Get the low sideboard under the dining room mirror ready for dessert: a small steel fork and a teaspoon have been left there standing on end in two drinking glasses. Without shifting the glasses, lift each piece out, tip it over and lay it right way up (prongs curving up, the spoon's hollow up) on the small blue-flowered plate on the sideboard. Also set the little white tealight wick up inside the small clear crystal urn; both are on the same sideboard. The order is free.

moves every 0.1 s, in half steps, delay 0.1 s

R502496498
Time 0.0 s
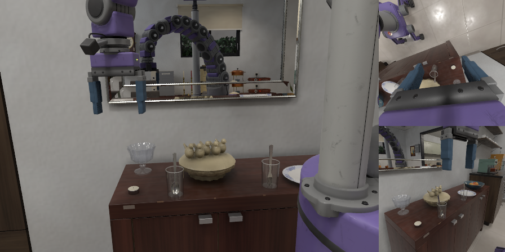C512 R459527399500600500400500509094e503434373

B501505500
B505517500
B509532500
B512545500
B513550500
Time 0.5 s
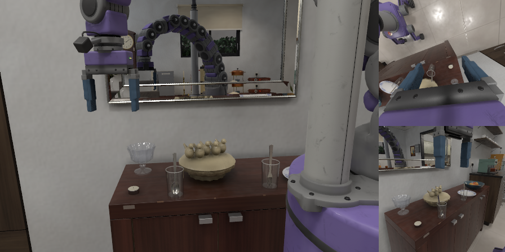C512 R449526404499600500400499510094e491435378

B512546500
B510535500
B506519500
hold
hold
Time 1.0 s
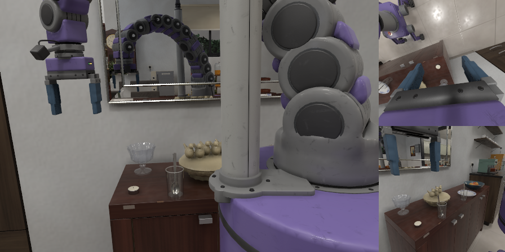C512 R430527410500600500400500509094e477433383

hold
hold
hold
hold
hold
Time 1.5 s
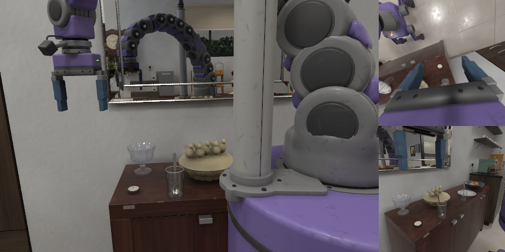C512 R433526409500600500400500509094e477434383

hold
hold
hold
R510522517504498500496
R520552538506494501490
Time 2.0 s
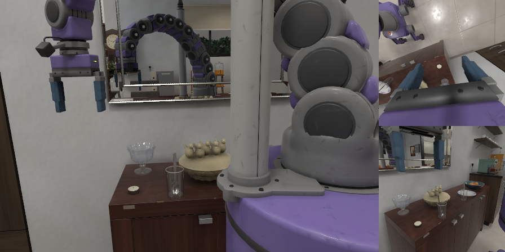C512 R432527410500600500400500509092e477434383

R528576557508492499500
R533590566510492499494
R535596574512492501500
R535596574514490501494
R537596572514490501500
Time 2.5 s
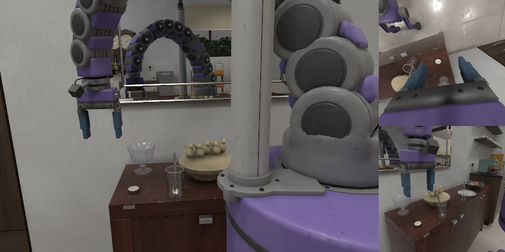C512 R439550427500600508400500502074e475446393

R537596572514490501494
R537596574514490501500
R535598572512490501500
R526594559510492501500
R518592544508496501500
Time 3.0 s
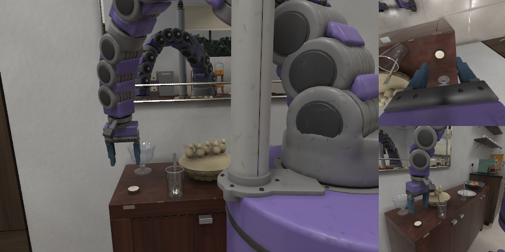C512 R448577447499598518400500493066e473465407

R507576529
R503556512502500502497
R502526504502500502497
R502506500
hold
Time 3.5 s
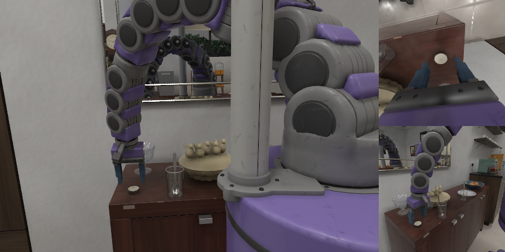C512 R449593453499598520400500492063e472481415

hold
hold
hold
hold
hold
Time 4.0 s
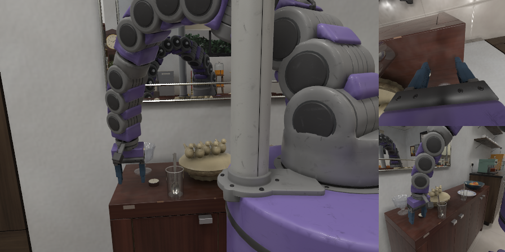C512 R450593453498598521400500492063e472481415

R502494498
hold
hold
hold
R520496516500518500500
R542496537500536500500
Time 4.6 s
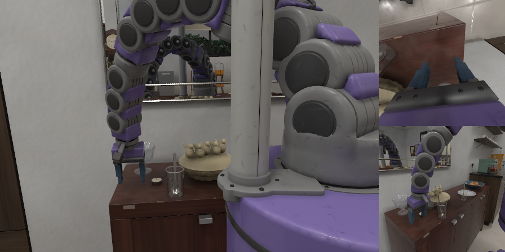C512 R450593453499598521400500494063e473480416

R561498555500550500500
R568498559500558500500
R557498550502552500500
R538498536502536500500
R520496516500518500500
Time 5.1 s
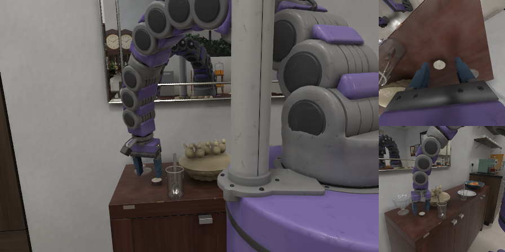C512 R464593466507598519406500535063e480482425

R510496503500506500500
hold
hold
R506516505500500500494
R509534509500500500490
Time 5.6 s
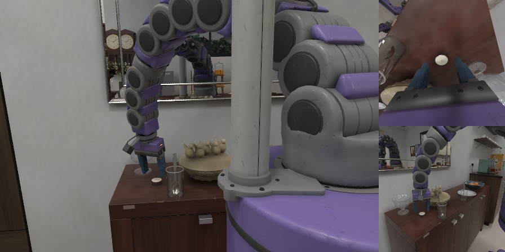C512 R466593468509598519409500542062e482484428

R509540511
R505530509
R504516504
hold
hold
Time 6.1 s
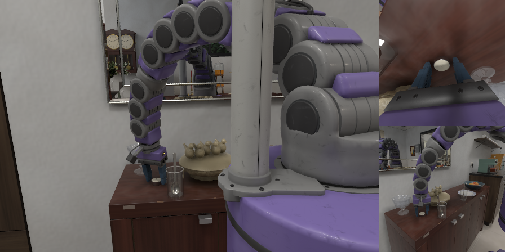C512 R468602471509598518410500543053e483491431

R500496498502500500480
hold
hold
hold
hold
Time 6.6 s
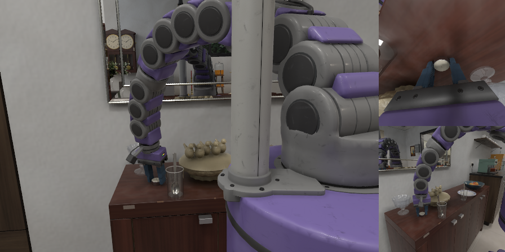C512 R468602471509598519410500543037e483491431

R502496498
R502496498500500500495
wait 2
R499464492
R495428489
R490396495500496500500
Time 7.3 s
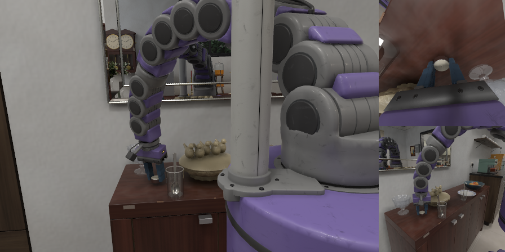C512 R467595470508598520409499542036e482484428

R489380509498492498500
R488374521498488498500
R480378536500482500500
R465408563498468500500
R451442587498456500500
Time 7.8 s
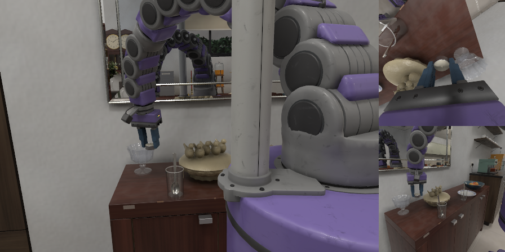C512 R463567476506598520405500531036e485467426

R450480593500454502500e499540570
R453500586502458502500e486556559
R460516570504464500500e481572550
R479532548504476500500e487568533
R492536523504488502500e492550517
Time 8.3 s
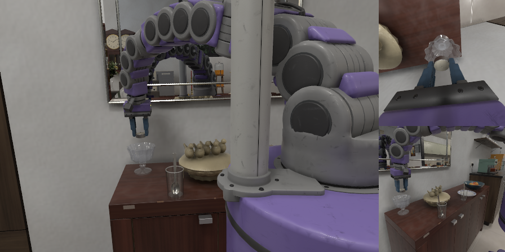C512 R450566499499598520400500494036e484479442

R500524504
hold
hold
hold
R502520498
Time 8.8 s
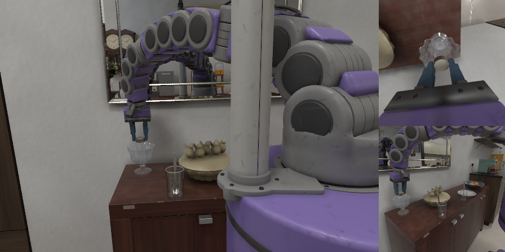C512 R450570499498598521400500492036e484482443

R504544496
R504558496
R504556496
R504554496500500500500
R504544496
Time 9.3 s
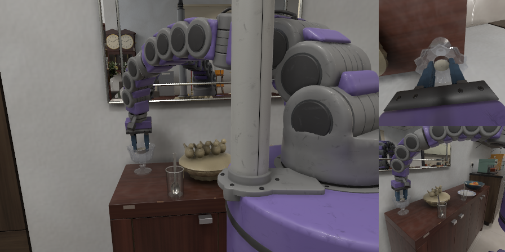C512 R450583499499598520400500492036e483490444

R502524498
R500506498500500500510
R502498496500500500505
hold
hold
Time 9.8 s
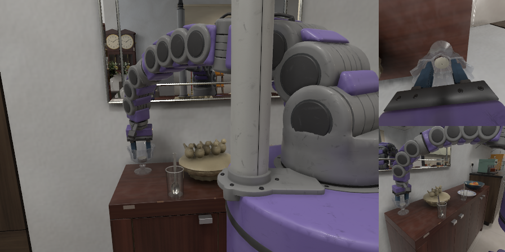C512 R451588499499598521400500492041e482495445

R500496498
hold
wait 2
R502468498
R502436498
R502412500
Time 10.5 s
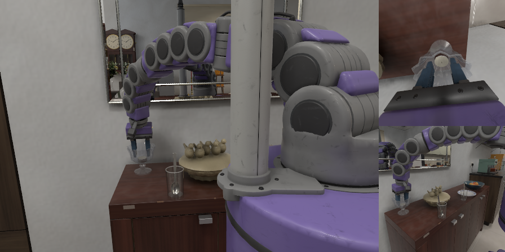C512 R451584499499598520400500492041e483493445

R502408496
R504426480506500501500
R508442461514500501500
R511458449518500502503e502440442
R514472439522500500500e496456419
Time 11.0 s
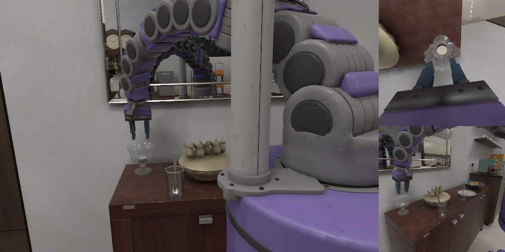C512 R451566493497596528400499492041e484474438

R521488430524500500500e484468402
R521494418526500501500
R519494414530500501500
R521492414530502501500
R518492440522502500503
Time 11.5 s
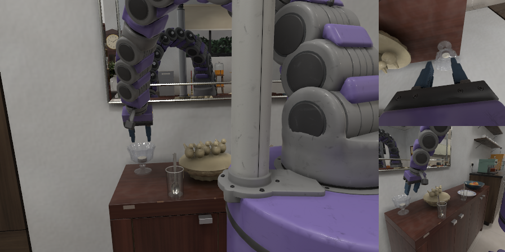C512 R456563473496586551400500492044e479465409

hold
hold
R506496477506500499500
R515494429522500500500
R519490417528500501500
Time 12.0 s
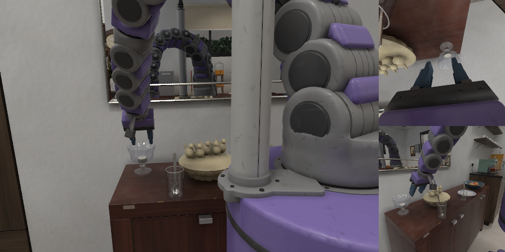C512 R458563465496580559400501492047e475467393

R513490453518500502500
Re496510479
Re495496510
Re495492514
hold
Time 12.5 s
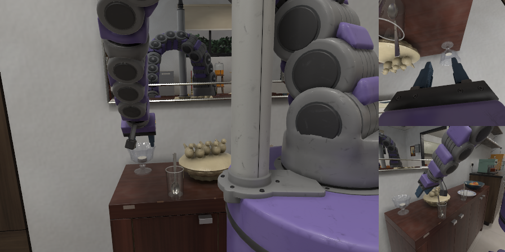C512 R460562456495573568400501492047e473473373

hold
Re497498506
hold
hold
Re497496508
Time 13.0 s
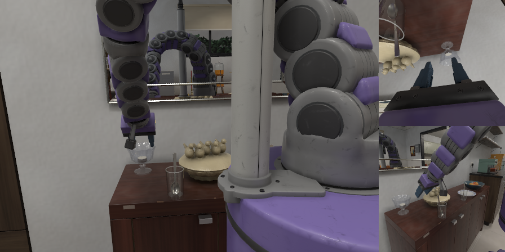C512 R460562456495573568400501492047e472471374

hold
hold
hold
Re497496508
hold
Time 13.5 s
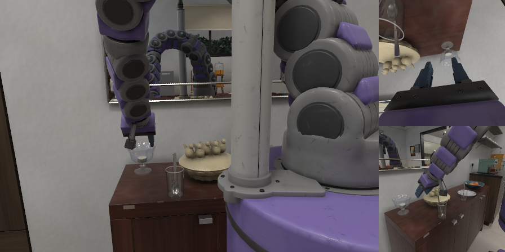C512 R460562456495573568400501492047e472470375

hold
Re495498510
hold
Re497496510
hold
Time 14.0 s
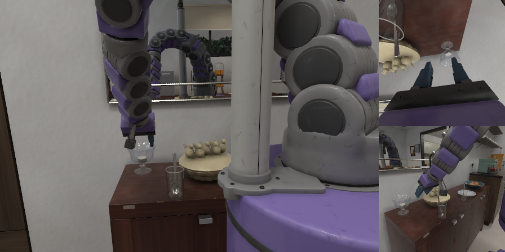C512 R460562456495573568400501492047e472469377

Re497494514
hold
hold
Re497494514
hold
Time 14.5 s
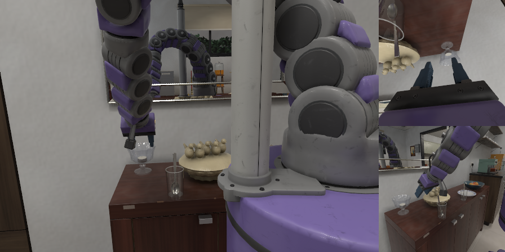C512 R460562456495573568400501492047e472468378

R502498498
Re498492518
hold
Re500490522
hold
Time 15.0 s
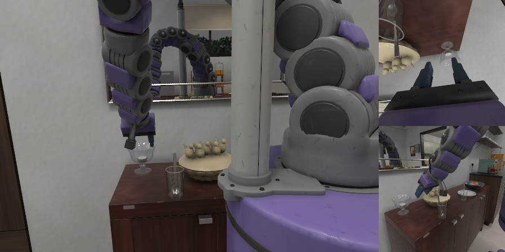C512 R460562457495573568400501492047e472467380

Re503490524
hold
Re505490527
Re507488531
Re507492533
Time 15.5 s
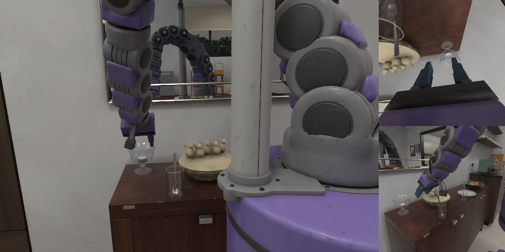C512 R460562456495573568400501492047e473464385

R502496498e507494529
Re511492531
Re511494529
Re513496529
Re515498530
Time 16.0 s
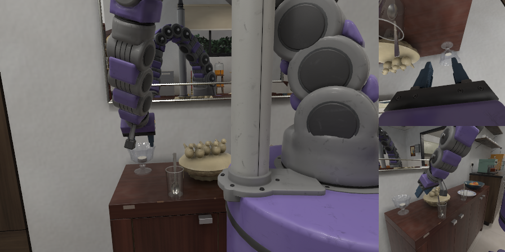C512 R460562456495573568400501492047e476461392

Re515500530
Re515502528
Re517504528
R500496498e519506528
Re519508526
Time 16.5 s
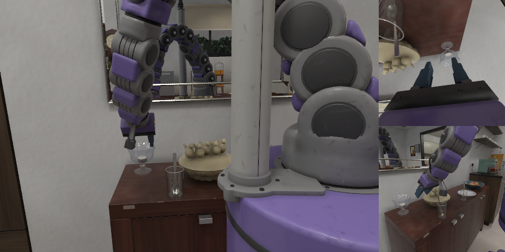C512 R460562456495573568400501492047e482461400

Re518510522
Re520512522
Re520512520
Re520514520
Re520514518
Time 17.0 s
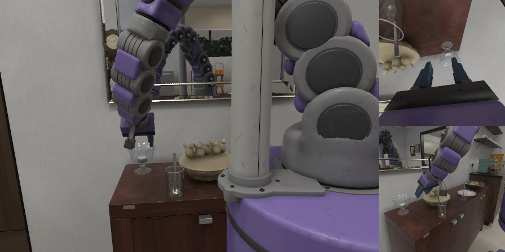C512 R460562456496573568400501492047e488462406

Re522516518
Re521520514
R506496479508500499504e516522498
R515494437522500500500
R519490415530500503500
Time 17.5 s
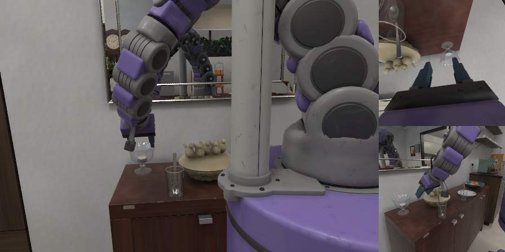C512 R461562453496571571400502492051e495466410

R514490427526500503500
R509492457518500502500
R506496481
hold
hold
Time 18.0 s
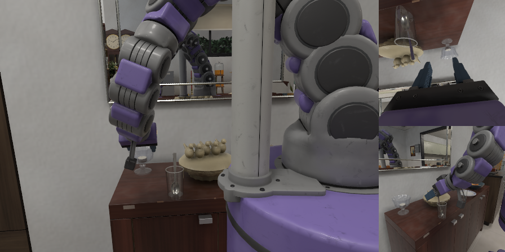C512 R463561440494558581400501492051e492472401

hold
B500499500
B501493500
B503483500
B505472500
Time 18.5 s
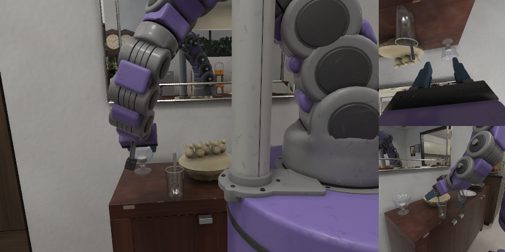C512 R465562440495558581400502492051e495472401

B506463500
B508455500
B509448500
B510443500
B511438500
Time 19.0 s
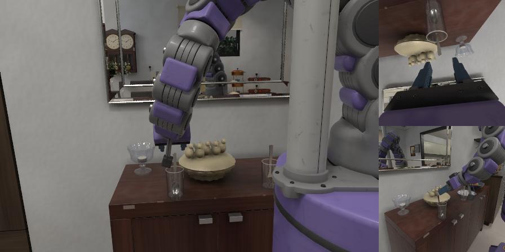C512 R492561442494558581400501492051e521472404

B511435501
B511432501
B512431500
B512432500
B511435500
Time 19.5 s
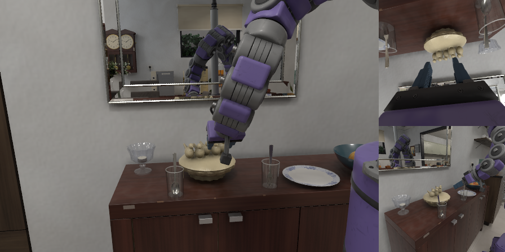C512 R529561445494558581400501492051e557472406

B511438500
B510443500
B509449500
B507456500
B506464500
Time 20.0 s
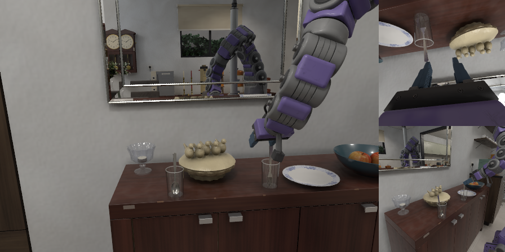C512 R556561447494558581400501492051e582473408

B505472500
B503482500
B501491500
hold
hold
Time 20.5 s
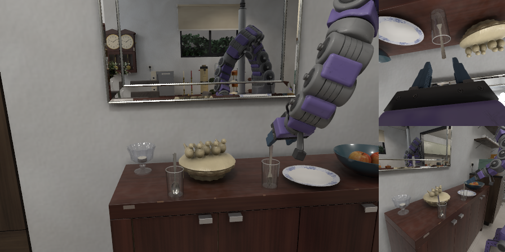C512 R567561448494558581400501492051e595473408

hold
hold
hold
hold
R503512510500500500494
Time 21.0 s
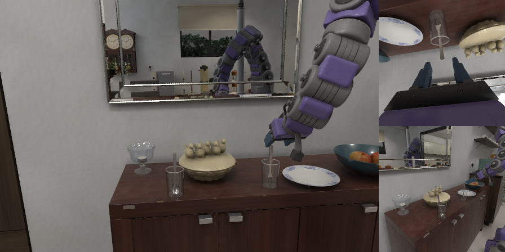C512 R566561448494558581400502492051e595473409

R500530522500500500486
R499538528
R499538526500500500494
R499534524
R500526518
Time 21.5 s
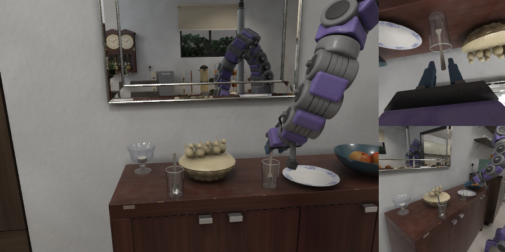C512 R566571455495558581400502492032e591480412

R501514508
hold
hold
R502496498500500500468
hold
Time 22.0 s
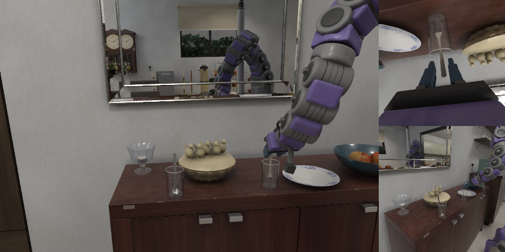C512 R566573457495558581400502492032e591482413

hold
hold
hold
hold
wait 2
R500464500
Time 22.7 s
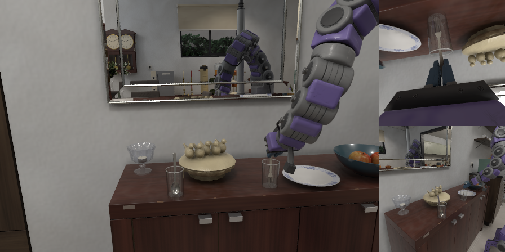C512 R566573457495558581400502492011e591482413

R498428502
R500398502
R498386504
R498380504
R501390506498498496500e539422488
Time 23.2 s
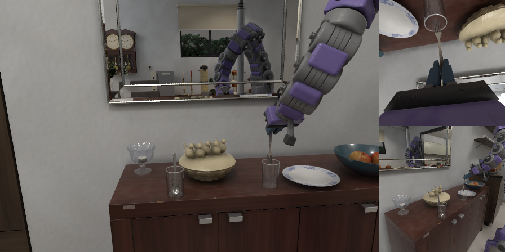C512 R565551457494559581400501492011e598466411

R516444516481490486500
R535506528462480476500
R541534532454476475500
R543540527452474475500e533484552
R542538524454476475500e519492550
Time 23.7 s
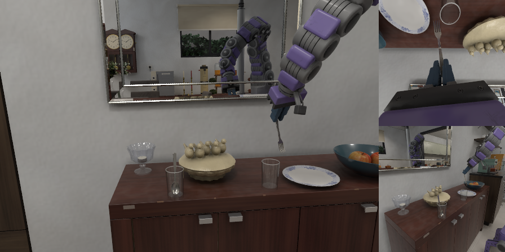C512 R573547464497582557405515474011e612450419

R535534526458476477500e518510554
R533532526460478480500
R542536523460478478500
R546538519458478475500
R544538519461478474500e450536535
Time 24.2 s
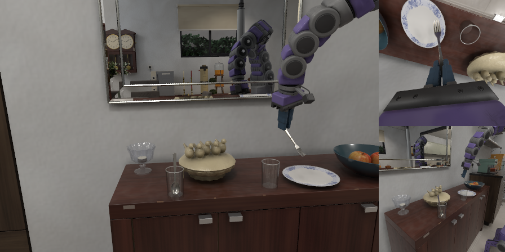C512 R582556470505597525415518450011e617455430

R538536518464480476500e428536533
R534538520464480478500e424552532
R534540518466482478500e426564532
R532546517470482479500e430570537
R533550515472482481500e437580542
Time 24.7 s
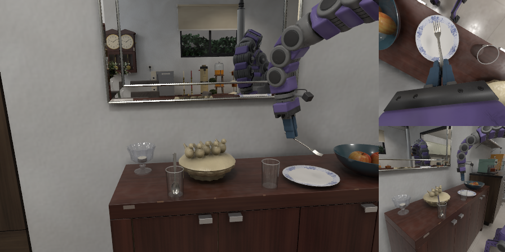C512 R591567477522597494429512431011e604467440

R533554513472484483500e449588547
R533564514472484483500e458600554
R533574515472484483500e469612561
R525574511475488487500
R514566501486494495500e492584533
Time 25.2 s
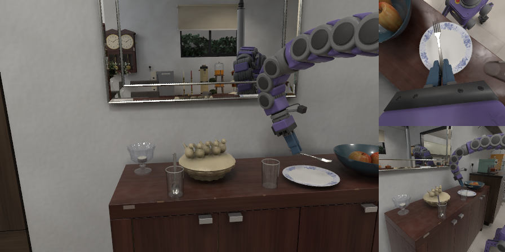C512 R599583482540588473441502419011e592490453

R504546496
R504520496
hold
hold
hold
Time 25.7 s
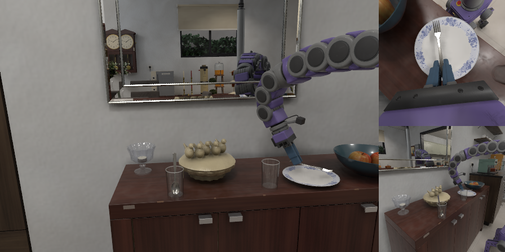C512 R600592481541586471442500418011e592501457

R504512500
R506526501
R508530499
R506524497
R504516498
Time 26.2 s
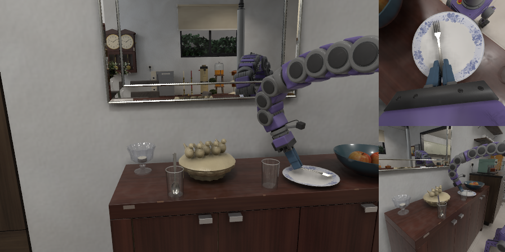C512 R601598482541586471442500418011e592507458

R502506498500498500510
R502500498500498500509
R502498498500500500500
hold
R502496498
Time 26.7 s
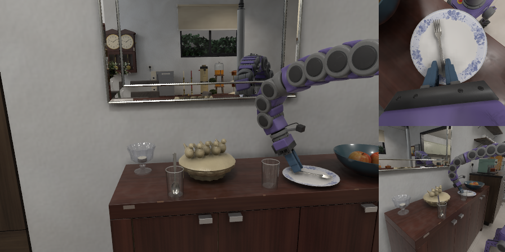C512 R601599482542586471443500418020e592508458

hold
hold
hold
R498466500
R492434501502500500500
R475414493508504505500
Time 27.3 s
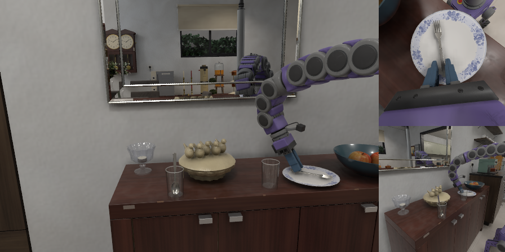C512 R600597482542586471443500418020e592506458

R452414483513510509500
R421424472521516514500
R399444463526520517504
R388454456530522519500
R386458454532524521500
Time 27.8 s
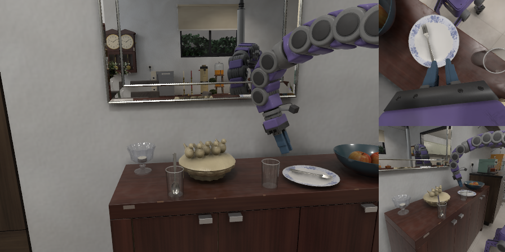C512 R584578477531593481434506425024e589483449

R384462454534524524500
R384468454534524524507
R380472453534524524500
R382476453534524524505
R382476453534522524500
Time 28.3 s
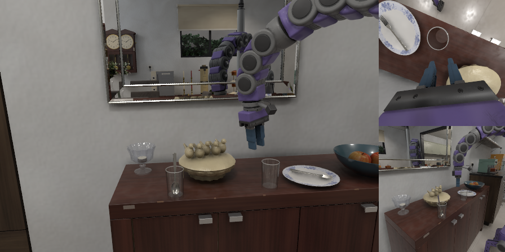C512 R550570464509599509416513447035e576467425

R382474453536524524505
R384476454536524524500
R382476453536522524504
R384476452534522524500
R384474452534524524505e443544416
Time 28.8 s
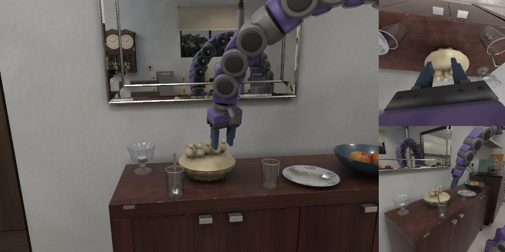C512 R518564452496592540405509470045e560469400

R384474452535522526500e442558423
R384478452536522524500e443578432
R405494468530518519500e448592454
R427510486522514516500e462602482
R461528508513508511500e476586503
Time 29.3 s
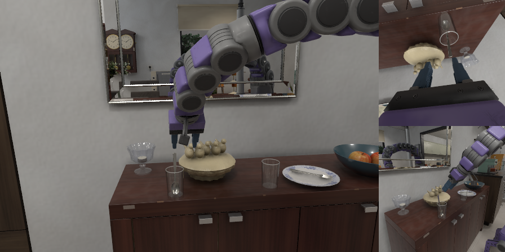C512 R492560442491576564401497489050e548483386

R486532521505502507503e490564517
R500520516e494538515
hold
R502498496
hold
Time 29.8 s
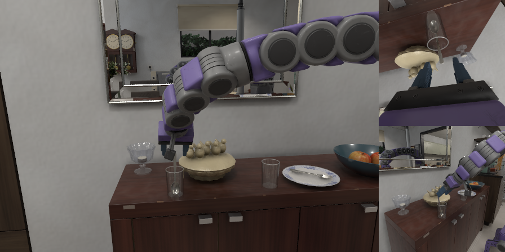C512 R486566445490572568401493493053e546495388

hold
hold
R501516514500500498488
R499534530500500496479
R502544536
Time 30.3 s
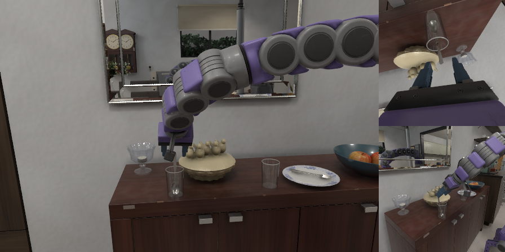C512 R486568447490572568400494492046e545496389

R501534530
R502518516502498500500
R504506504
hold
R502496498500500500468
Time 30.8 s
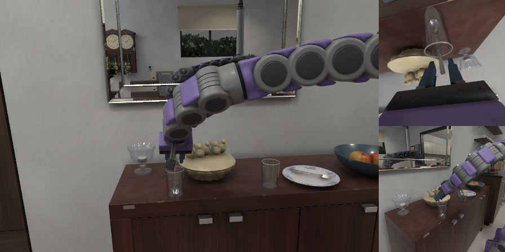C512 R486575453491572569400495492032e545506393

hold
R502496496
hold
hold
hold
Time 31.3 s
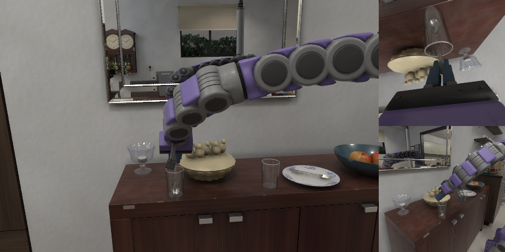C512 R486575453491572569400495492011e545505393

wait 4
R500496496
hold
R502496496
hold
hold
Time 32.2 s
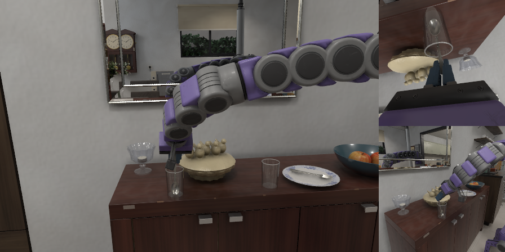C512 R486575453491572569400495492011e545506393

R502464496
R502428496
R505398494
R503386494
R502380496e501432490
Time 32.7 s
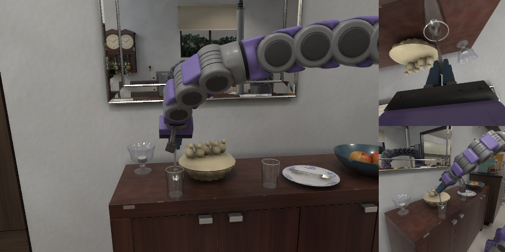C512 R486560453491572569400495492011e546495393

R508386499498500498500e505434492
R540428504489492493500e530434519
R577476516477484486500e556434542
R606506525470478481500e565440555
R620516525466474478500
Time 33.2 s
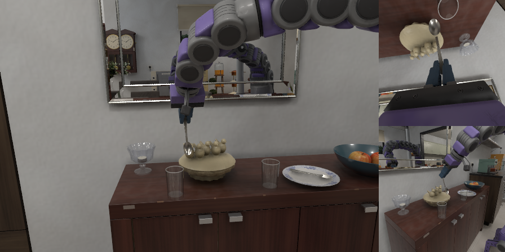C512 R498543455491579560401501484011e554473395

R624522527462474478500
R624524525462474478500
R622526525464474476500
R622524525464474476500
R626524525462472476500
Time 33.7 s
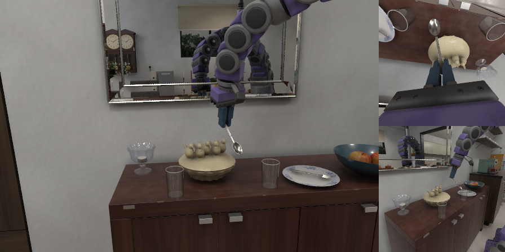C512 R531550462497595530410510458011e571457410

R626524527464472478500
R626530527464474476500
R622536527466476476500
R618550526468476479500
R614564524470476481500
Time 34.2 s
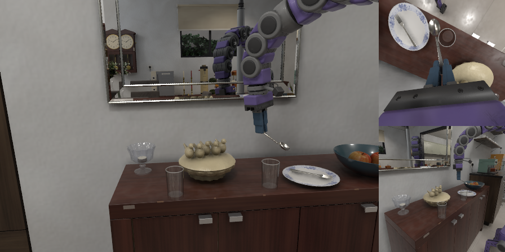C512 R567561470515599496427509432011e587462436

R604576523472478481500
R596580522474480483500
R584586519477482486500
R575588514481484488500
R550578505489490493500
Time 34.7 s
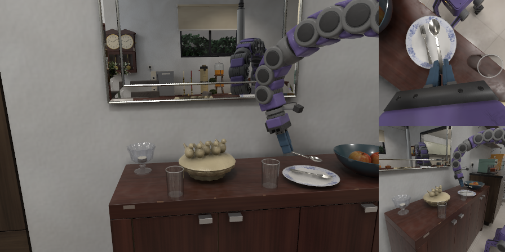C512 R591584475532592477441500419011e594485453

R520560502
R502534498
hold
R502498498500500500500
hold
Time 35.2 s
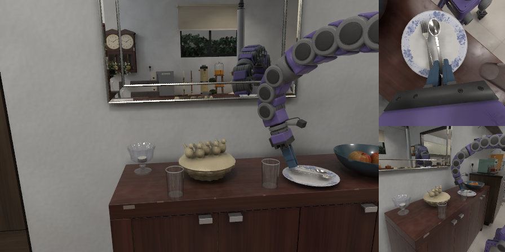C512 R593593476533592477442500418011e594492455

hold
R502496496
R502500496
R500514498
R500524498
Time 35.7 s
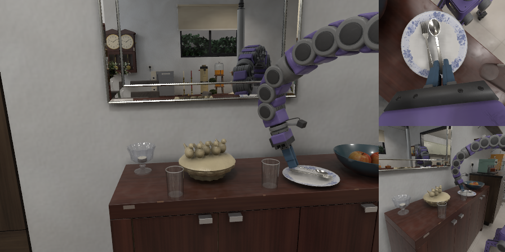C512 R593593476533591476442500418011e594492455

R502524498
R502518498
R500508498
R500500498502500500510
R500496498502500500509
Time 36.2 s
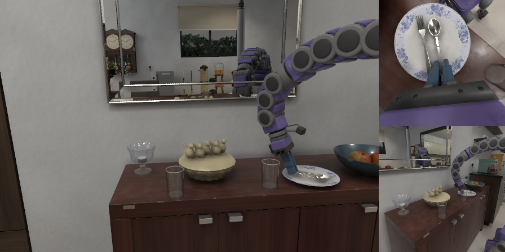C512 R593599476533591477442500418017e593498456

hold
hold
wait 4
R502498500
hold
hold
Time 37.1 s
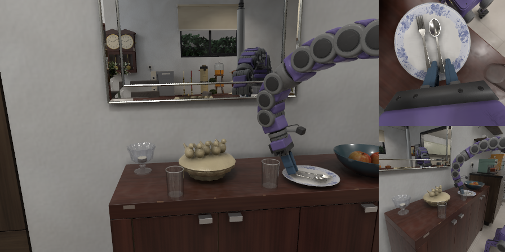C512 R593599476533591477442500418020e593498456

hold
R500468500
R498440500500500500513
R498416496
R499406490498500498533
R500396480
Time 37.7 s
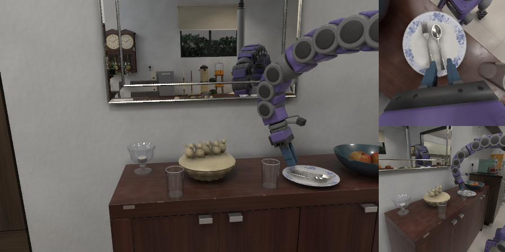C512 R593589476533592477442500418030e594489454

R501402470500500500526
R501420470
R503446476
R501470490
hold
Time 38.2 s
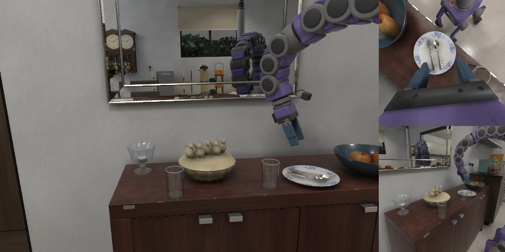C512 R593567470533592477442501418065e595469447

hold
hold
hold
hold
hold
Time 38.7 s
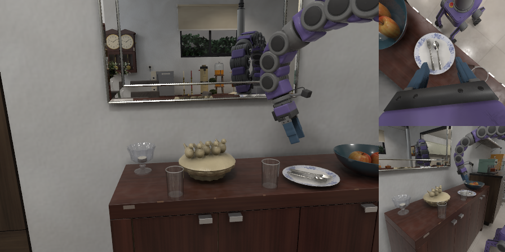C512 R593566469533591477442500418065e595469447

hold
hold
hold
hold
hold
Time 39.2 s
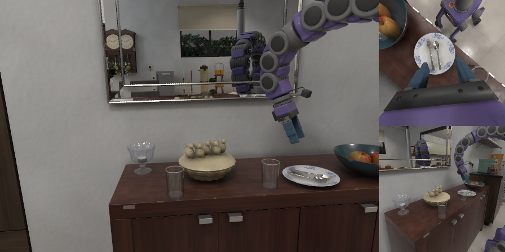C512 R593566469534591477442500418065e595469447

done
